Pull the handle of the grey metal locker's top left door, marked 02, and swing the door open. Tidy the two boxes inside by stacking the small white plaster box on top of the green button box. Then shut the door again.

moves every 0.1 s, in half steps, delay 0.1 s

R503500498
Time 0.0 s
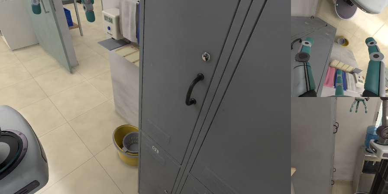C542 R463526348501600501431500573119t500431623i559534623m441534623e427492309

R503502498
R503506498e500506500
R503512498e500514500
R502520499e500522500
R502526499e500528500
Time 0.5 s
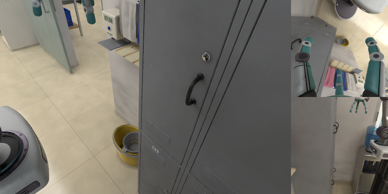C542 R463528348501600501431500573119t500431623i559534623m441534623e427495309

R502534496e500534500
R502540496e500540500
R503544498e500544500
R503550498e499544498
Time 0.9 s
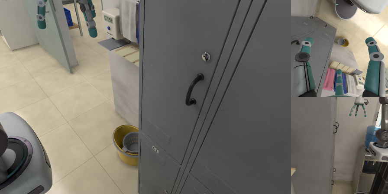C542 R463536348501600500431500573119t500431623i559534623m441534623e427503309

R503554498e498542497
R502548499e498542497
R502542499e500542500
R503540498e500542500
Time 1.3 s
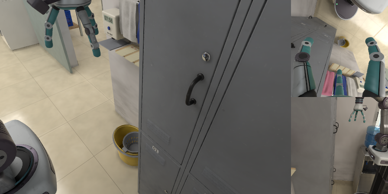C542 R463546348501600500431500573119t500431623i559534623m441534623e427512309

R503540498e500542500
R503542498e500542500
R500544497e499542498
R500542497e500542500
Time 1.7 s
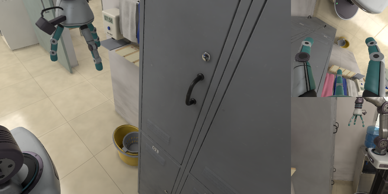C542 R463555348501600500431500573119t500431623i559534623m441534623e427521309

R503542498e500542500
R503540498e501542502
R503540498e501542502
R502540499e501542502
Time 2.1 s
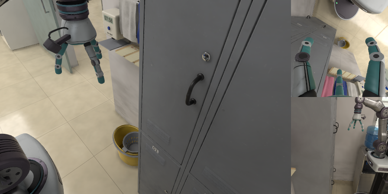C542 R463564348501600501431500573119t500431623i559534623m441534623e427530309

R502544499e500542500
R503544498e500542500
R503542498e500542500
R503540498e500542500
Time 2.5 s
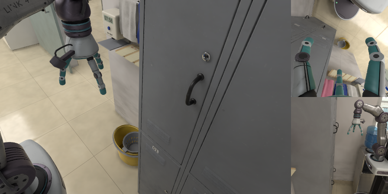C542 R463573348501600500431500573119t500431623i559534623m441534623e427539309

R502540499e500542500
R500540497e500542500
R500544497e500542500
R503542498e500544500
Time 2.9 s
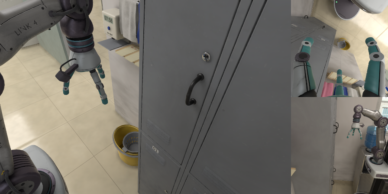C542 R463582348501600501431500573119t500431623i559534623m441534623e426547309

R503540498e501544502
R503542498e500544500
R502546499e500542500
R502544499e500542500
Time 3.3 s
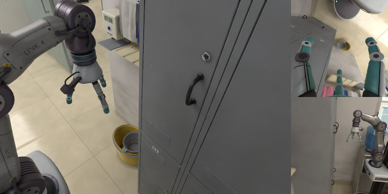C542 R463591348501600501431500573119t500431623i559534623m441534623e427557309

R502542499e500542500
R503538498e500542500
R503540498e500542500
R503542498e500542500
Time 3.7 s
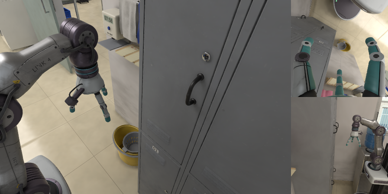C542 R463600348501600501431500573119t500431623i559534623m441534623e427565309

R500544497e499542498
R500542497e500542500
R502540499e501544502
R502542499e501544502
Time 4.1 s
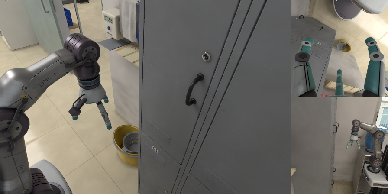C542 R463609348501600501431500573119t500431623i559534623m441534623e427575309

R502544499e500544500
R503546498e500544500
R503544498e500544500
R502540499e501544502
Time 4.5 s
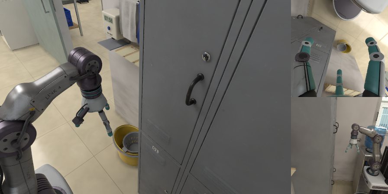C542 R463618348501600500431500573119t500431623i559534623m441534623e427584309

R502532499e502544503
R502526499e502538503
R503520498e501526502
R503514498e500514500
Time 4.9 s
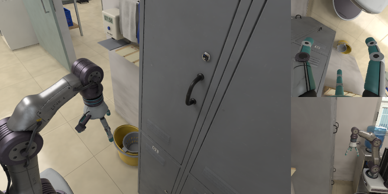C542 R463625348501600501431500573119t500431623i559534623m441534623e427592309

Re500506500
hold
R502502499
hold
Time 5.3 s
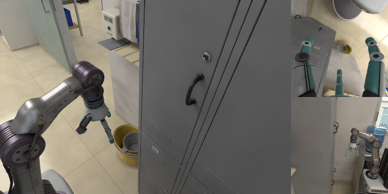C542 R463626348501600501431500573119t500431623i559534623m441534623e427592309

hold
R508492494505502496500t500503500i497498500m503498500
R515480490510506490500t500512500i490494500m510494500
R529460485518512481500i490494500m510494500
R542444479526516472500t500510500i491495500m509495500
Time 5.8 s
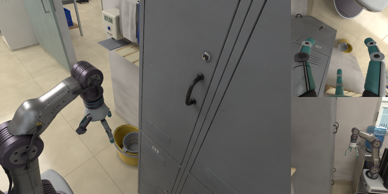C542 R465623347506600505434500575109t500439624i553531624m447531624e426592307

R555430472532518462500t500507499i491495499m509495499
R564420468534520456500t500506500i491495500m509495500
R568416467534522450500t500505500i490495500m510495500
R571416467533520448500t500506500i490494500m510494500
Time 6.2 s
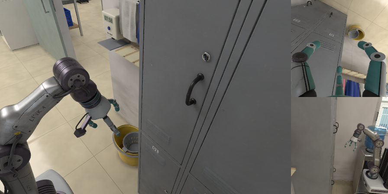C542 R477607343534591525444498583086t500448623i542524623m458524623e420591301

R570418466529520446500t500507500i490494500m510494500
R571418467526518446500t500508500i490494500m510494500
R569418468525518445500t500508500i490494500m510494500
R569418468524516443500t500508500i489494500m511494500
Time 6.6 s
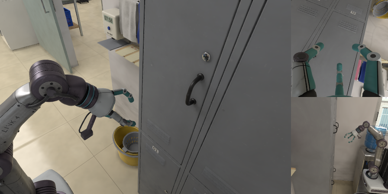C542 R491589338568565535455498589064t500456623i531518623m469518623e415591298

R563426470519514447500t500511500i495497500m505497500
R556436474515512455500t500512500i495497500m505497500
R541456481512510467500t500512500
R526472487507506479500t500506498i489493496m511493496
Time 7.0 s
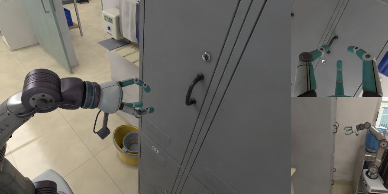C542 R503574333588533534464500593043t500469623i523513623m477514623e412591297

R514488492t500504500i499499500m501499500
R508496497502502496500
hold
hold
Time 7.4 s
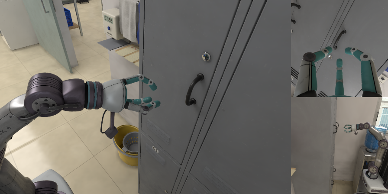C542 R505571332591526533466500594035t500475623i520512623m480512623e412591297

hold
hold
R504502499
R506502498
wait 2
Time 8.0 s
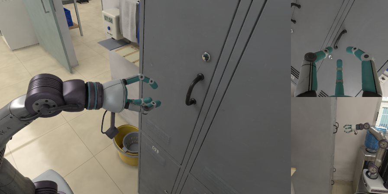C542 R506571332591526533466500594036t500475623i521512623m479512623e412591297

hold
R510504503500500497500
R521508507501500494500
R536512513503500490500
R546516517504500486500
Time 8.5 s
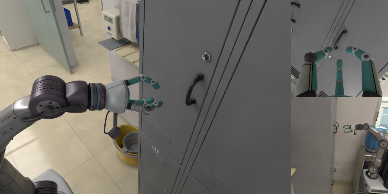C542 R508572333591523533466500594036t500475623i521512623m479512623e413591297

R556520519506500482500
R560522521506500482500
R559518520504500486500
R555512518503500490500t500502499i498499499m502499499
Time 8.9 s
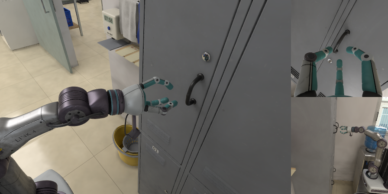C542 R520576337593511534465500594037t500475623i521512623m479512623e418591299

R548508516t500501500i499500500m501500500
R541504513t500502500
R533504510t500503499i495497498m505497498
R525502506t500504500i496498500m504498500
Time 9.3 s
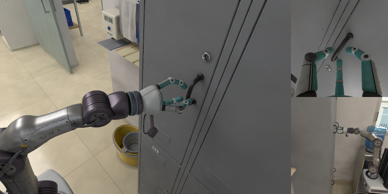C542 R529577341593508535465501594034t500476623i521512623m479512623e426592302

R517500505t500503499i497498499m503498499
R510502503t500506499i494496498m506496498
R508502501t500504501i497498501m503498501
R508500501t500503501
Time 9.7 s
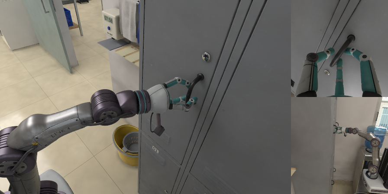C542 R532577342593508535465501594022t500482622i515509622m485509622e429592303

R508500501t500503501i499499502m501499502
R508500501t500502499i498499499m502499499
R507500499t500506497i492496496m508495496
R506500501t500502500i497498499m503498499
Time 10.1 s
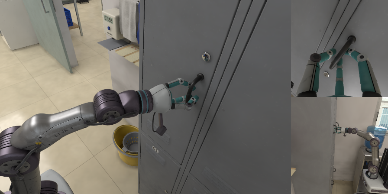C542 R534577342593508535465501594017t500485623i513508623m487508623e430592304

R506502501t500504499i494497498m506497498
R506502501t500498501i502501501m498501501
Rt500503498i496497498m505497498
R503500500t500499501i501501501m499501501
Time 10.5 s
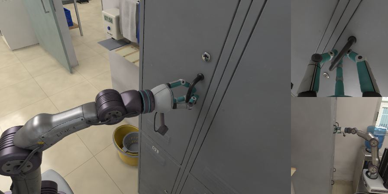C542 R535578343593508535465501594009t500488622i509505621m491505621e431592304

Rt500504499i495497498m505497498
R502500499t500507497i491495495m508495495
Rt500498501i503502502m497502502
Rt500500501i500500501m501500500
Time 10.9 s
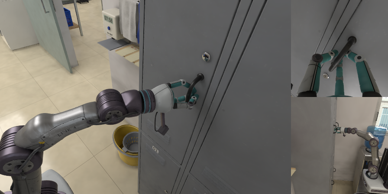C542 R535578343593508535465501594000t500492620i505503620m495503620e431592304

Rt500495502i505503503m495503503
Rt500502499i498499499m502499499
R500500497t500499501i503502502m497502502
R498500497i502501501
R493500495500500503500
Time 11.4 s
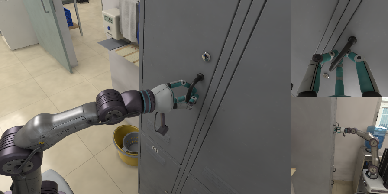C542 R535577343594508535465501594007t500489623i509505623m491505622e431592304

R489500493
R483500488499502506500
R476500483498502507500
R464500480496502511500
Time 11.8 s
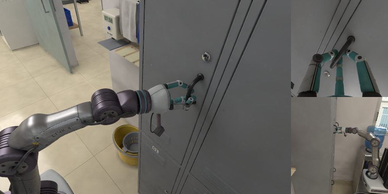C542 R531578341593512534466500594010t500489623i511506623m490506623e428592303

R449500474494502515500
R429500472493500521500
R412500472491498525500
R403502480490496526500
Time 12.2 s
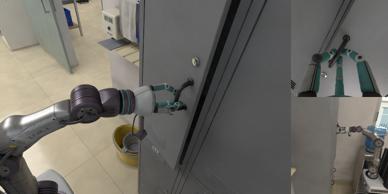C542 R517578335591525533466500594012t500485624i511506623m490506623e418591299

R399502491489492529500t500504498
R400502502488488530500t500504498
R402502508488484530500t500503499
R406502516487482528500t500500501
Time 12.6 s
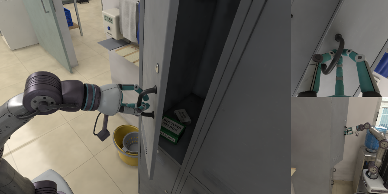C542 R495579334581545536459501591009t500489622i510506623m490506623e410591296

R412500524489478524500t500499501
R421502529490476520500
R431502532492476516500
R445502531493476511500
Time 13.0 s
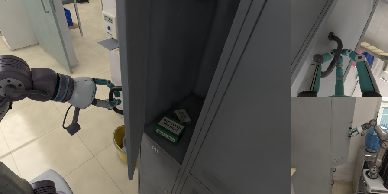C542 R478579339568559544445501584010t500488623i510506623m490506623e410591295

R458500528495480507500
R472500522498486504500
R484500515500490503500
R492500509
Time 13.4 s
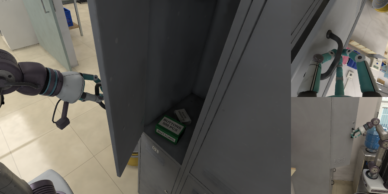C542 R471580343561562550436501577010t500488623i510506623m490506623e411591294

hold
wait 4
Rt500497500i502501500m498501500
hold
Rm498501500
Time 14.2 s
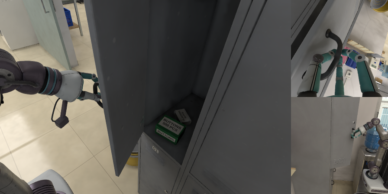C542 R470580344560562550436500576012t500487623i511506623m490506623e411591294

hold
R502500499t500498500i503502500m497502500
hold
R500498497t500496500i504502500m495503500
Ri503502500
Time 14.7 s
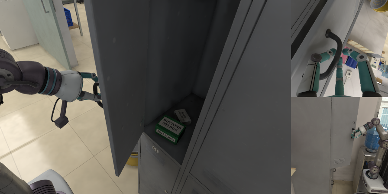C542 R470579343560562551436500576019t500484623i514508623m486508623e411591294

R502498496t500495500i504503500m495503500
R500498497m497502500
R500496497t500495500i505503500m496502500
R499496496m497502500
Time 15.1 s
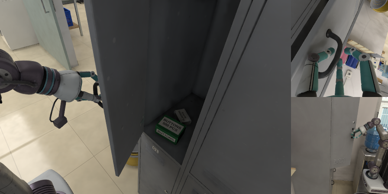C542 R469579343560562550436500576029t500479623i518510623m482511623e411591294

R499496496t500495500i505503500m496503500
R499496496i503502500
R498494494t500495500i504502500m495503500
R494490492498500501500i503502500
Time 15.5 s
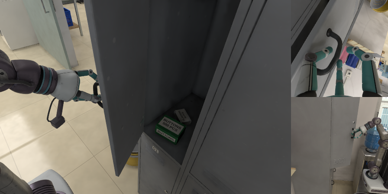C542 R468578342560562550436501577039t500474624i523513623m478513623e411591294

R487484487497500505500t500495500i505503500m495503500
R484480482495500507500m497502500
R479490476489496506500t500495500i505503500m496502500
R474508467481492505500i503502500
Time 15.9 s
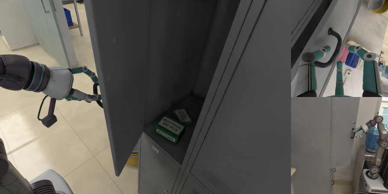C542 R465575339559565549435501576049t500469624i527516623m473516623e416591298

R474526454475492504500t500495500i504502500m496502500
R477538445472494504500
R495542438471502505500t500496500i503502500m496502500
R520542431471514508500
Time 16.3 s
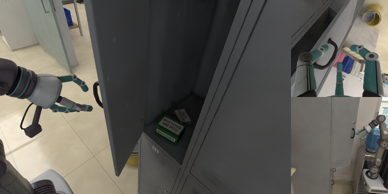C542 R459581329555574539432513572058t500464624i531518623m470518623e410592294

R546542429475524510500t500496500i504502500m496502500
R561542426477528510500
R569542426479526512500t500496500i504503500m496503500
R571546429479518512500
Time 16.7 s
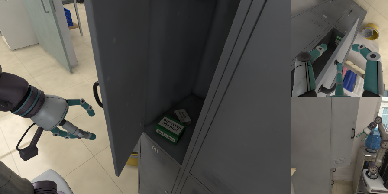C542 R468590315554583516443522579066t500460624i534520623m466520623e410591297

R572550446482506509500t500495500i504503500m495503500
R568552470484492505500
R562552495486480498500t500495500i504502500m496502500
R555552518488472494500
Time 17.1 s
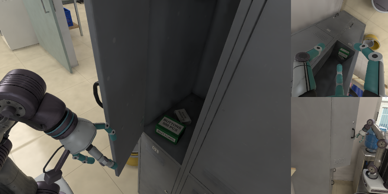C542 R481600307549587506441528576076t500455624i538522623m461522623e413591299

R546548530491470495500i503502500m498501500
R540542532491474495500i502501500
R532532528493478495500
R522522521496486495500
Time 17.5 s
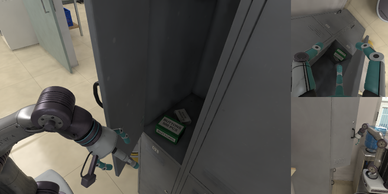C542 R490610312551586509429536561081t500453624i541524623m459523623e414591299

R513512513498492497500
hold
hold
hold
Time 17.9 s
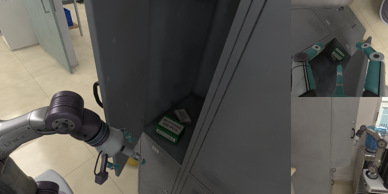C542 R492612315552585511426538556081t500453624i541524623m459523623e414591299

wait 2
R500500500500500500500
R497500502t500499500m499501500
R489500506500496500500
R483500508498494501500t500498500i502501500m498501500
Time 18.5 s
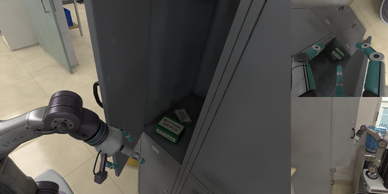C542 R491612315552585511426538555082t500452624i541524623m459524623e413591298

R479500509498492504500
R476500511497488505500t500497500i503502500m497502500
R470498514493482508500
R465496517490478510500t500497500i503502500m497502500
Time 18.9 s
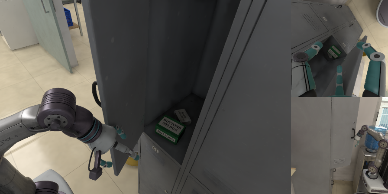C542 R485611318548587513420537547088t500450624i544525623m456525623e411591297

R461496525490472510500i502501500
R461496531490468510500t500497500i503502500m497502500
R462496535491466507500i502501500
R464498541494464505500t500497500i503501500m497501500
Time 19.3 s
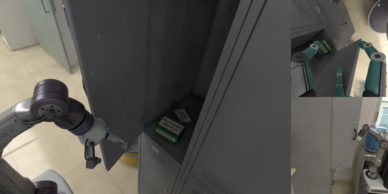C542 R476611323539591516410535526094t500447624i546527623m454527623e410591296

R464498548495464504500
R464498554498466501500
R468500553500468500500
R473500547502472499500
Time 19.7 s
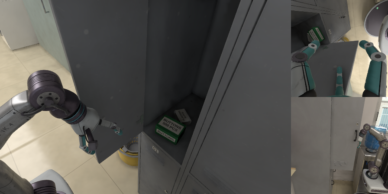C542 R469610333534591522406535502097t500445624i548528623m452528623e411591295

R481500538502478499500
R488500530502484499500
R493500521
R496500514501496502500
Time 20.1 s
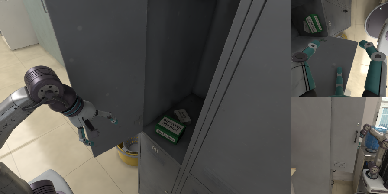C542 R466610339532591526407536491097t500445624i548528623m452528623e411591294

hold
hold
hold
hold
R512504499502502499500t500497500i502501500m498501500
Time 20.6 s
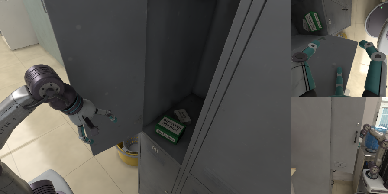C542 R465610340532591527407535490097t500445624i548528623m452528623e412591294

R522506498505506496500t500495500i504502500m496502500
R540512496508514494500
R562518497511520491500t500496500i504502500m496502500
R582526507513522487500
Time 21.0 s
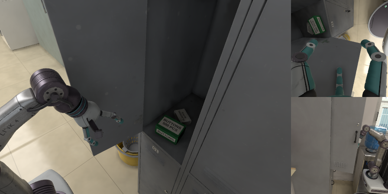C542 R473613340538588528408539500106t500440624i552530623m448530623e412591295

R596532519516520485500t500497500i503502500m497502500
R598536534518516481500
R596538547518510481500t500497500i503502500m497502500
R592536555518506481500i502501500m498501500
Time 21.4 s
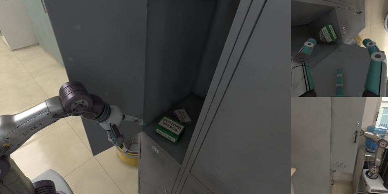C542 R492620348551580533414548516114t500436624i555532623m445532623e417591299

R591536558518504481500t500498500i502501500m498501500
R590538559518504481500
R588538560519504482500t500498500i502501500m498501500
R587536562519504482500
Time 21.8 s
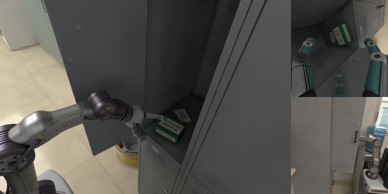C542 R511627361561568540421556525119t500434624i557533623m443533623e428592306

R588534563519504482500t500498500i502501500m498501500
R586532564518502484500
R585530566516502485500
R582526565513500487500
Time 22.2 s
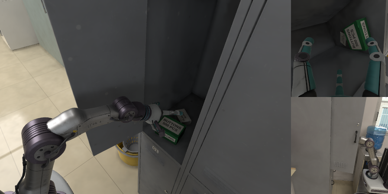C542 R528634375568557546427560533119t500432624i559534623m441534623e443597316

R576524565511500489500
R567520559511500491500
R555516551509500493500
R539510533
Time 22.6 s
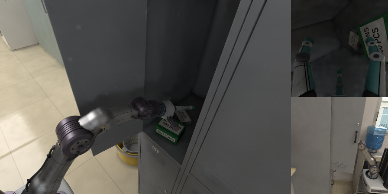C542 R543638388571550550431562537119t500432624i559534623m441534623e456607325

R523506520505500496500
hold
R503498500
hold
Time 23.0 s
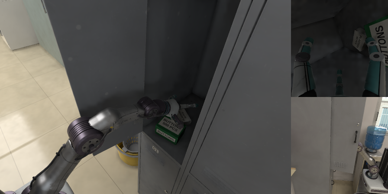C542 R546639391572548551432562538119t500432624i559534623m441534623e458610327

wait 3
R498498497
R498496497
R498496497
hold
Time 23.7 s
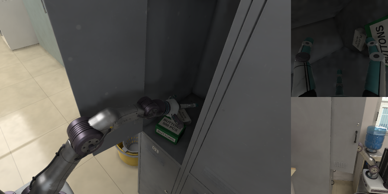C542 R545638390572547551432562538119t500432624i559534623m441534623e458610327

hold
R504502499
R511506504500500497500
R520510512502500496500
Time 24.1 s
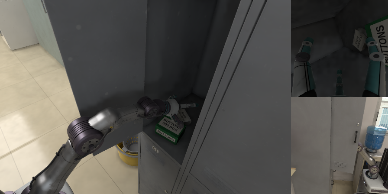C542 R546639391572547551432563538119t500432624i559534623m441534623e459611328

R529514518502500496500
R536518523503500495500
R540524525503500495500
R539528523503500495500
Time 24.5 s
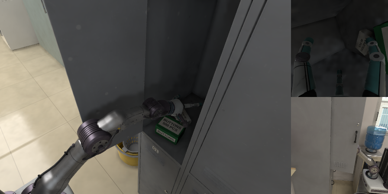C542 R553643396573544552434564539119t500432624i559534623m441534623e465619332

R535530521
R528530516
R520530512
R508522501500500503500
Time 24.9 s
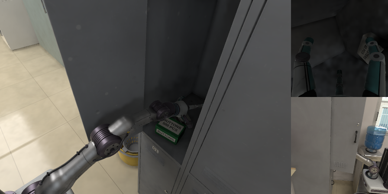C542 R559650400574543552435565539119t500432624i559534623m441534623e471630336

R495514491496500508500
R488508484495500509500
R485502481495500509500
R484500480493500511500
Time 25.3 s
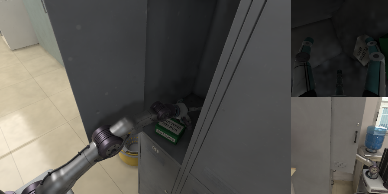C542 R558652398571549550431562538119t500432624i558534624m441534623e471629336

R482500481493500511500
R484500482495500509500i501501499
R488500484495500507500
R490500487i502501499
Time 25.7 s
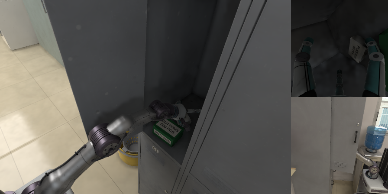C542 R555652395568555548428560535119t500432624i558534623m441534623e469625334

R494500492500500503500
hold
Ri502501499
R499498496500500500500i502501499
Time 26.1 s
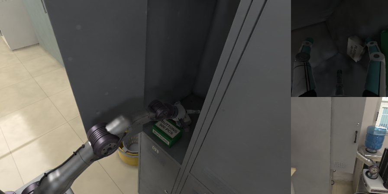C542 R554653395568556547427559535119t500432624i559534623m441534623e469624334

hold
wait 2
R500488497e501492502
R499472498e501476502
R499456498e501464502
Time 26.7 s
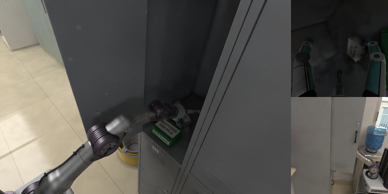C542 R554651394568556547427559535119t500432624i560535623m441534623e469622334

R500450497i499500501e501460502
R500450497e501460502
R500458497e500458500
R499474498e500462500
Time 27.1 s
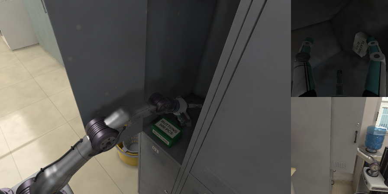C542 R554641394568556547427559535119t500432624i560535623m441534623e469613334

hold
hold
R499498496
hold
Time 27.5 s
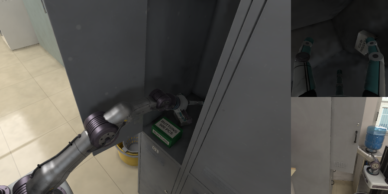C542 R554639395568556547427559535119t500432624i560534623m441534623e469611334

hold
Rt500498499i501501499m499501499
Rt500490495i509505495m491505495
Rt500478487i519511487m481511487
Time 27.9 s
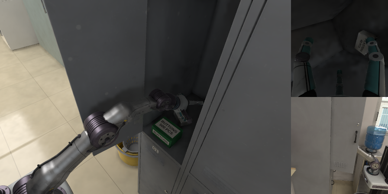C542 R554639394568556547427559535119t500429622i561535622m439535622e469611334

Rt500472480i525514480m475515480
Rt500476480i521512479m478512479
hold
Rm495503493
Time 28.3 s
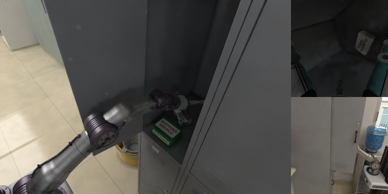C542 R554639394568556547427559535119t500400602i585549603m415549603e469611334

hold
hold
R500498500499498498500t500501501i502501498m499501498
R500500503496496498500t500503503i499499501m501499502
R501502507493494495500t500504504i498499502
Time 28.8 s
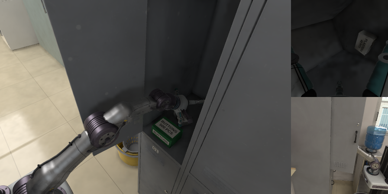C542 R554639395568556547427560533119t500400601i586549602m415549604e469611334

R502504509491490492500t500508506i495497505
R503504513489486489500t500507504i496498503m502499502
R504504518486486488500t500505502i495497504m508495507
R504508518486484488500t500502499i496497503
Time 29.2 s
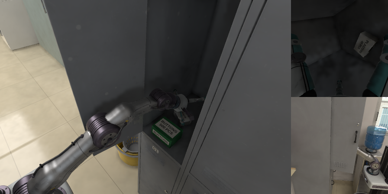C542 R555640398568556549429567521119t500410610i578545610m418547607e470615336

R504512518484484487500t500496496i496498503m501499501
R501514517486484486500t500501500i491495506m504498503
R500520516486484486500t500507505i495497503m504498502
R498524514484484487500t500510507i496498503m509495507
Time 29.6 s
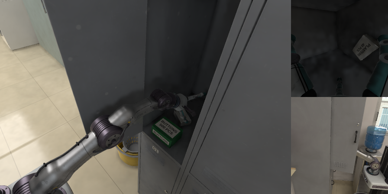C542 R555644402567554550435576505119t500411610i571541615m424544612e472620338

R497530515484484487500t500512509i497498503m509495507
R496534514485484484500t500505504m504498503
R496538511485484484500t500504503i496498504m505497504
R496534508486486488500t500500499i498499501m504498502
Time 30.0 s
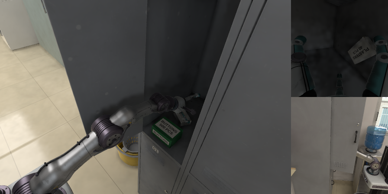C542 R554651406567553552444582489119t500421617i568539617m431540617e471621340

R496530508487488490500t500504502i493496503m509495505
R497520505491492492500t500501500i496498502m503498502
R497512502496494495500t500505502i491495504m507496503
R497504500499498498500t500501501i502501499m497502498
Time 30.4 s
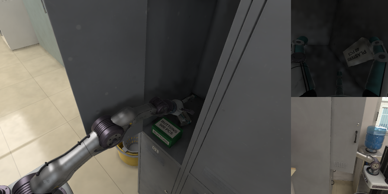C542 R554656407567552553450584480119t500424618i563536620m437536621e471622341

R499500498t500502501i498499501m503498501
Rt500499500i505503498m495503498
Rt500499500
Rt500496498i506503497m494503497
R502502499m496502497
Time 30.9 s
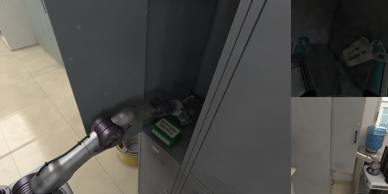C542 R554656408567553553450584479119t500424619i565538619m435538620e471623341

R503508500
R502518503
R504524505
R505528506
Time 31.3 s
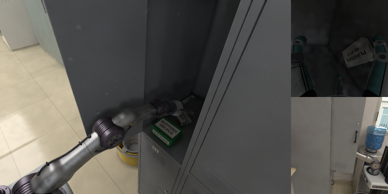C542 R554659408567553553450584479119t500421617i568539618m432539617e472626342

R507528505498500501500
R507524505
R505518503500500500500t500504503i497498502m503498503
R504510502t500506503i493496504m505497503
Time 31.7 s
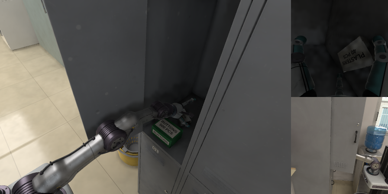C542 R556665410566554553449584479119t500421617i568539617m432539617e474633343

R502506499t500503502i497498502m503498502
R500502497t500505502i492495504m507496503
Rt500510504i486492506m514492506
Rt500510504i486492505
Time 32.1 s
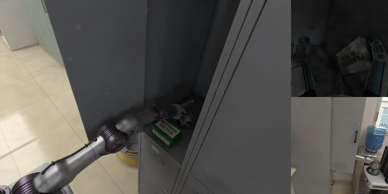C542 R556666410566553553450584479119t500427620i562536621m437536620e474635343

Rt500500501i501501500m500500501
R499500498t500497500i502501499m499500500
Rt500499500
Rt500504500m500500499
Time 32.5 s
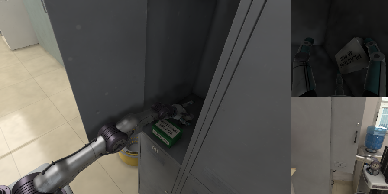C542 R556666411566553553450584479119t500431623i557533623m442533623e474635343

R500502497t500506500m499500500
Rt500505500i501500500
Rt500504501i493496502m507496502
Rt500509503i485491504m516490504
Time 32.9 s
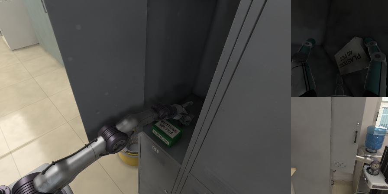C542 R556666410566553553450584479117t500437623i556533623m442534623e475635343

Rt500516503i476486503m525486503
Rt500515502i476486502m524486502
Rt500510501m522487502
Ri477487502
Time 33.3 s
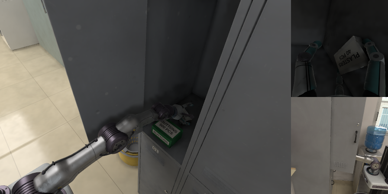C542 R556667410566553553450584479097t500452626i553531624m451528624e475636343

Rt500485497i501500499m495503499
Ri501500498m494504498
Rm493504498
hold
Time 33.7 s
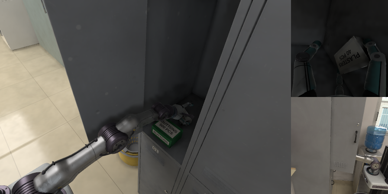C542 R556667410566553553450584479110t500441624i555532623m446531623e475636343

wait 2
Rt500506500i498499501m505497501
Rm506496501
Rm502499501
Rt500501500
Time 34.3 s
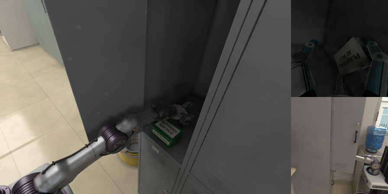C542 R556667411566553553450584479108t500444623i554531623m446531623e475635343

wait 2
Rt500498500i496498501m504498501
Rt500504501i489493503m512493503
Rt500511501i480488502m520488503
Rt500516501i474485502m525485502
hold
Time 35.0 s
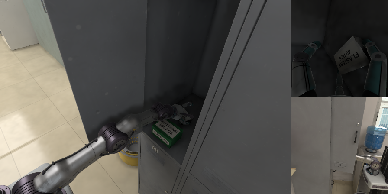C542 R556667411566553553450584479096t500453624i552530624m450529624e475635343

Ri475486501
hold
hold
hold
hold
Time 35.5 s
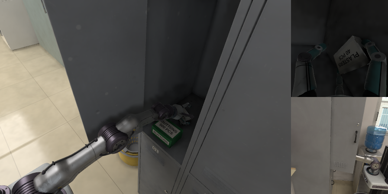C542 R556667411566553553450584479092t500458625i552530624m451528624e475635343

Rt500497500i480488501m516491502
Rt500498500i478487501m518489502
Rt500501500i476486501m520488502
Rt500502500
Rm521488502
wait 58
R498496497
R498494497
R498488497
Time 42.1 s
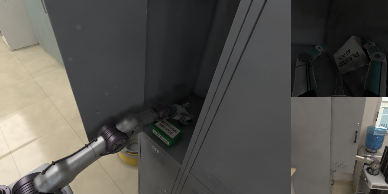C542 R556666411566553553450584479091t500460625i552530624m451528624e474635343

R496482495
R495472494
R493466491
R489460489
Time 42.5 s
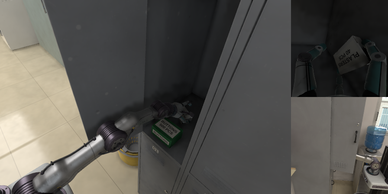C542 R555661410566553553450584479091t500460625i552530624m451528624e473630343

R486454486
R481450482
R476450476
R472458471
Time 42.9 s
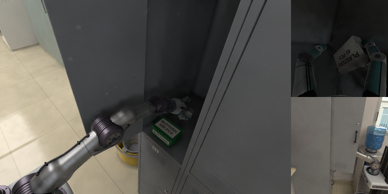C542 R552651407566553553450584479091t500460625i552530624m451528624e470618340

R472470471
R479482476
R486490483
R494494489
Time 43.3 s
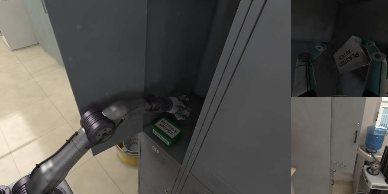C542 R547647402567553553450584479091t500460625i552530624m451528624e465609336

hold
hold
hold
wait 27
R495500491500500500500
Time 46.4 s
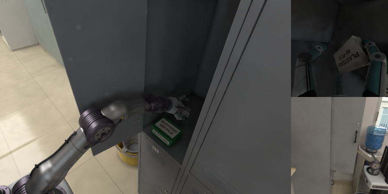C542 R547647402567553552450584479091t500460625i552530624m451528624e465608336

R489500483
R481498472500502500500
R472498461
R465498449500504500500
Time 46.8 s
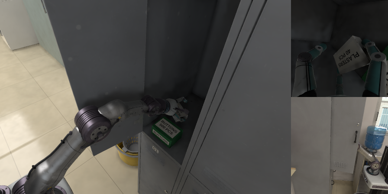C542 R543647397567553552450584479091t500460625i552530624m451528624e462602332

R463500443500504500500
R461500444501504502500
R464502447500504503500
R470510455498504501500
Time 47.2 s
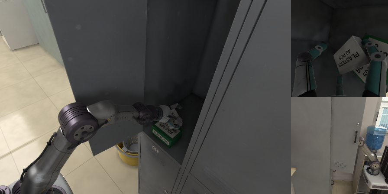C542 R536647386569553550449584481091t500460625i552530624m451528624e455593326

R476516466
R487518480
R497516492
R500510497
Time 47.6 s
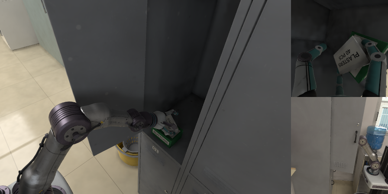C542 R532651381569553549449584481091t500460625i552530624m451528624e453591324

R500504497
hold
hold
hold
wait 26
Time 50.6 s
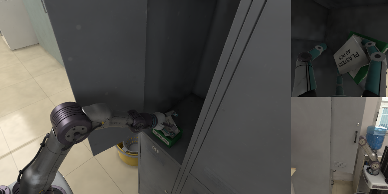C542 R532651381569553549449584481091t500460625i552530624m451528624e453592324

hold
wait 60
R502500499
R502502499
R499504498
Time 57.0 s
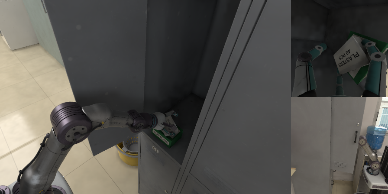C542 R533652382569553549449584481091t500460625i552530624m451528624e454592324

hold
R500498497
hold
hold
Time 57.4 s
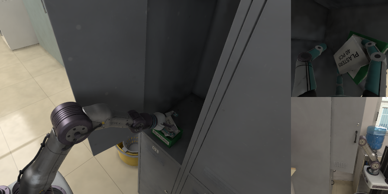C542 R533652381569553549449584481091t500460625i552530624m451528624e454592324

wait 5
R499500498
R499500498503500500500t500496500i481489502m515491502
R498498497t500478500i498499502m498501502
R496494495t500478499i500500499m497502500
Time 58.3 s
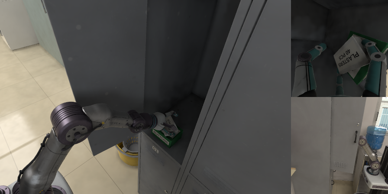C542 R532652381569553549449584482096t500454625i552530624m450529624e453592324

R492486493500500500500t500475496i512507496m486508496
R487478487t500482494i515508494m484509493
R481468476500502503500i514508495m485508494
R479462463499506508500t500501501i499499501m501500501
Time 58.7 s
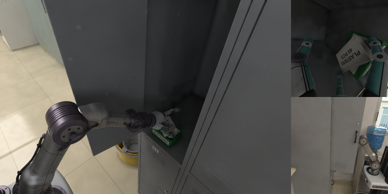C542 R530647379569553549448584482119t500427620i566538619m434538619e450589321

R473456450500510513500t500496499i500500499m499500500
R467452442500512516500t500497499i499499500
R457454439500514523500m498501499
R447458440502518529500
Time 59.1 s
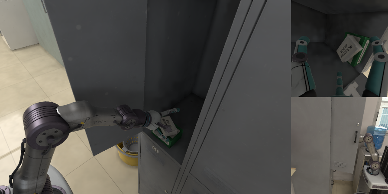C542 R523638368566561543438577487119t500424619i565538619m434538619e440582314

R441468445505520532500
R439476451505522532500
R438482457503522533500
R439484459503524533500
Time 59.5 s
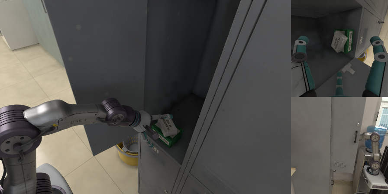C542 R509633357557574536421561500119t500424619i565538619m434538619e430579307

R439484459503524533500
R441484460502524532500
R446486464501522527500
R454488470500520523500
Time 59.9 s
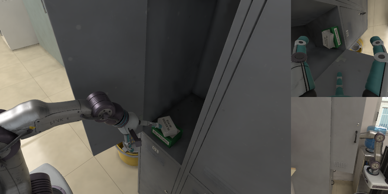C542 R497630349546584529411543515119t500424619i566538619m434538619e422577302

R467492478499514518500
R482496486500510513500
R492500493
hold
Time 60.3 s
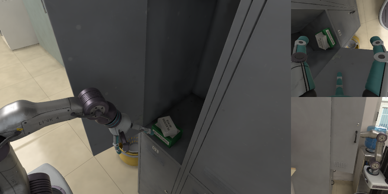C542 R491629346541588525409535523119t500424619i565538619m434538619e420577301

R502500499
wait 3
R503502500
R504502502
hold
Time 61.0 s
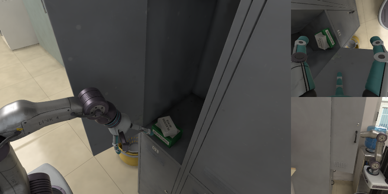C542 R491629346540588525409535522119t500424619i566538619m434538619e420577301

hold
hold
R494496492498500504500
R483492485495500509500
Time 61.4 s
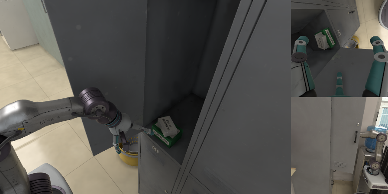C542 R491629346539589525409534522119t500424619i565538619m434538619e420577301

R466486476491500515500
R450482466488500520500
R435476457485502527500
R425472450482502532500
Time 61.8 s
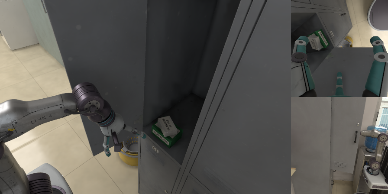C542 R480625339527595517405524520119t500424619i566538619m434538619e417577299

R421470445479502535500
R419472449479500535500
R412472462482498532500
R403472480483496526500
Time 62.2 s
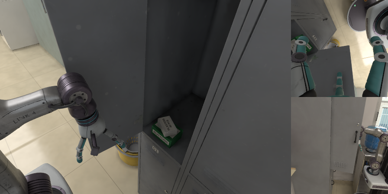C542 R462619328506600504402505519119t500424619i566538619m434538619e413577296

R400476505486488518500
R401482527490480510500
R405488541495472504500
R412494546499466498500
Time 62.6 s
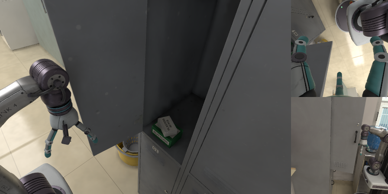C542 R440615333498600497400498506119t500424619i566538619m434538619e411578290

R422504549503464498500
R431516554508464497500
R441530564515472496500
R452538571522484498500
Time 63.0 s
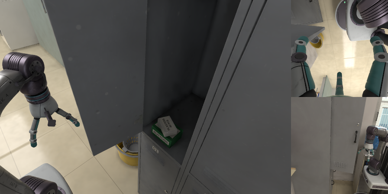C542 R424618345500600502402501481119t500424619i566538619m434538619e416578290

R476534567522506498500
R503526559520524500500
R524518550517534502500
R535514541514536502500
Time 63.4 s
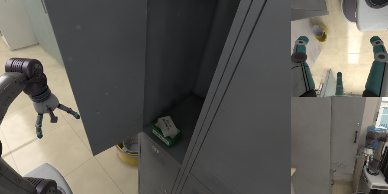C542 R423624358502599514400502494119t500424619i566538619m434538619e417578293

R537512534514532502500
R535510528511526501500
R529506521508518501500
R520504512506512501500
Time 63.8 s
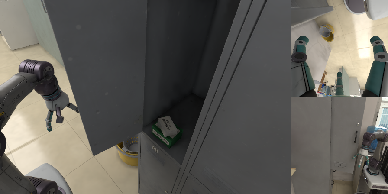C542 R429626365504598521401501513119t500424619i566538619m434538619e417577296

R511502504
hold
hold
R508500497500502500500
R509500493500504500500
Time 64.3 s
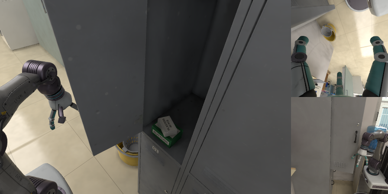C542 R430626365504597522401501516119t500424619i566538619m434538619e417577297

R513500487500506500500
R518500481500508500500
R525500473500512500500
R534500468500516500500
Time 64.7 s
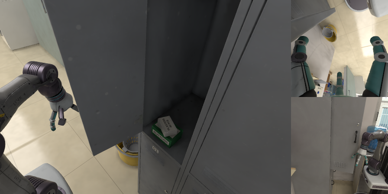C542 R432626362505597522402501521119t500424619i566538619m434538619e416577294

R547500463500524500500
R561500457502530499500
R577500455505534496500
R588502456505532493500
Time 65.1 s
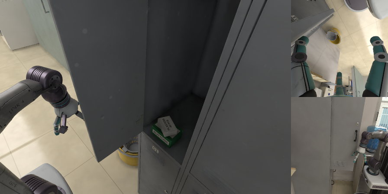C542 R442627355510597522408501538119t500424619i566538619m434538619e413578290

R596504457507528489500
R599506458508522484500
R600508459507512479500
R600512459503502478500
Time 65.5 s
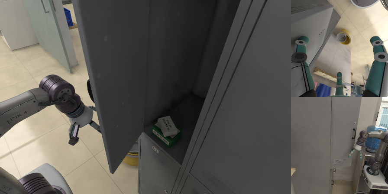C542 R460627348522595524416505555119t500424619i566538619m434538619e410578292

R602514461500494474500
R601516466496490472500
R600516472492484471500
R599518478489478470500
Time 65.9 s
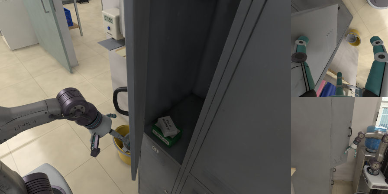C542 R480630343536590525416520550119t500424619i566538619m434538619e413577296

R598518482488476471500
R593518488486476473500
R592518497486476473500
R589516503486476476500
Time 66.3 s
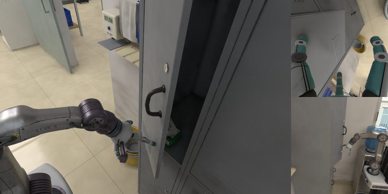C542 R499634341549584525414540533119t500424619i566538619m434538619e422577301

R580514508487478477500
R567512511490480480500
R553508512492484483500
R543506512494488487500
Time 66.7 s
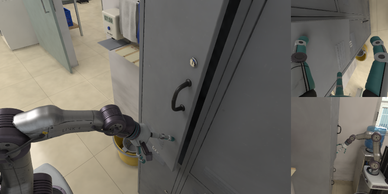C542 R514637344557578526418554516119t500424619i566538619m434538619e432579306

R533504510495492491500
R527504509497494492500
R521504507498494494500
R515502506499496496500
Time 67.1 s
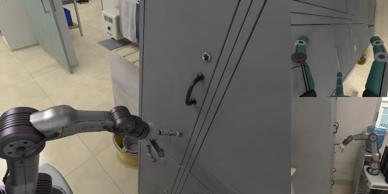C542 R521638346560576527420560509119t500424619i566538619m434538619e436580307

R512500506499496496500
R509500505
R508500504
hold
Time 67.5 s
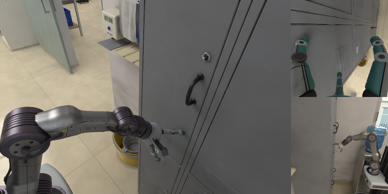C542 R522638347561574528422562508119t500425620i566538619m434538619e438581308

Rt500498499
Rt500497498
hold
Rt500496498
R504502505t500496498
R498500501
R490498497498498504500t500495498
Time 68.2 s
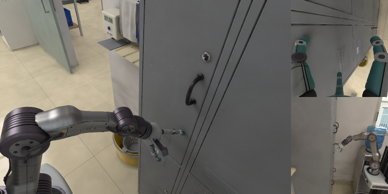C542 R523638347562574528422562508119t500426619i566538619m434538619e437581308

R475492491497498505500
R461486483498500507500t500500501
R445480475496500508500t500502501
R434478468497500510500t500503501
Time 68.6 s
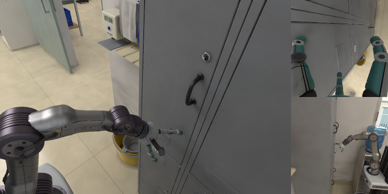C542 R517636344559576527420559507119t500422618i566538619m434538619e431579305

R430476466497500510500
R431478468496500511500
R439480471496500511500
R450484476496502508500
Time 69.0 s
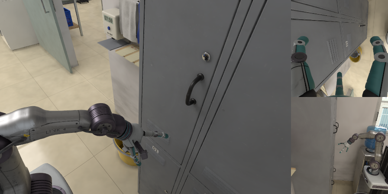C542 R502631338554580524416555505119t500424619i566538619m434538619e418577299

R468488482
R481494489498500504500
R493498495
R499498498
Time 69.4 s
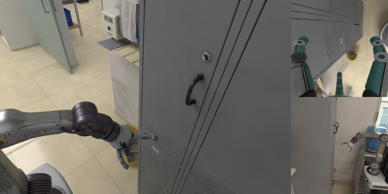C542 R495629334552582523415552505119t500424619i566538619m434538619e414577298

R502500499
hold
hold
hold
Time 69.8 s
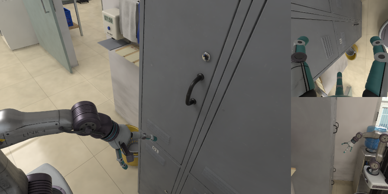C542 R495629334551583523415552505119t500424619i566538619m434538619e414577298

hold
hold
hold
hold
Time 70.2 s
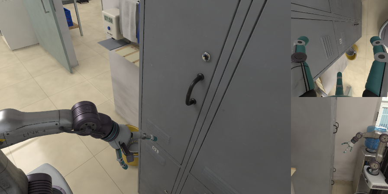C542 R495629334551583523415552505119t500424619i566538619m434538619e414577298

hold
hold
hold
hold
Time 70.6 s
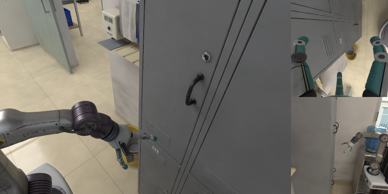C542 R495629334551583523415552505119t500424619i566538619m434538619e414577298

done
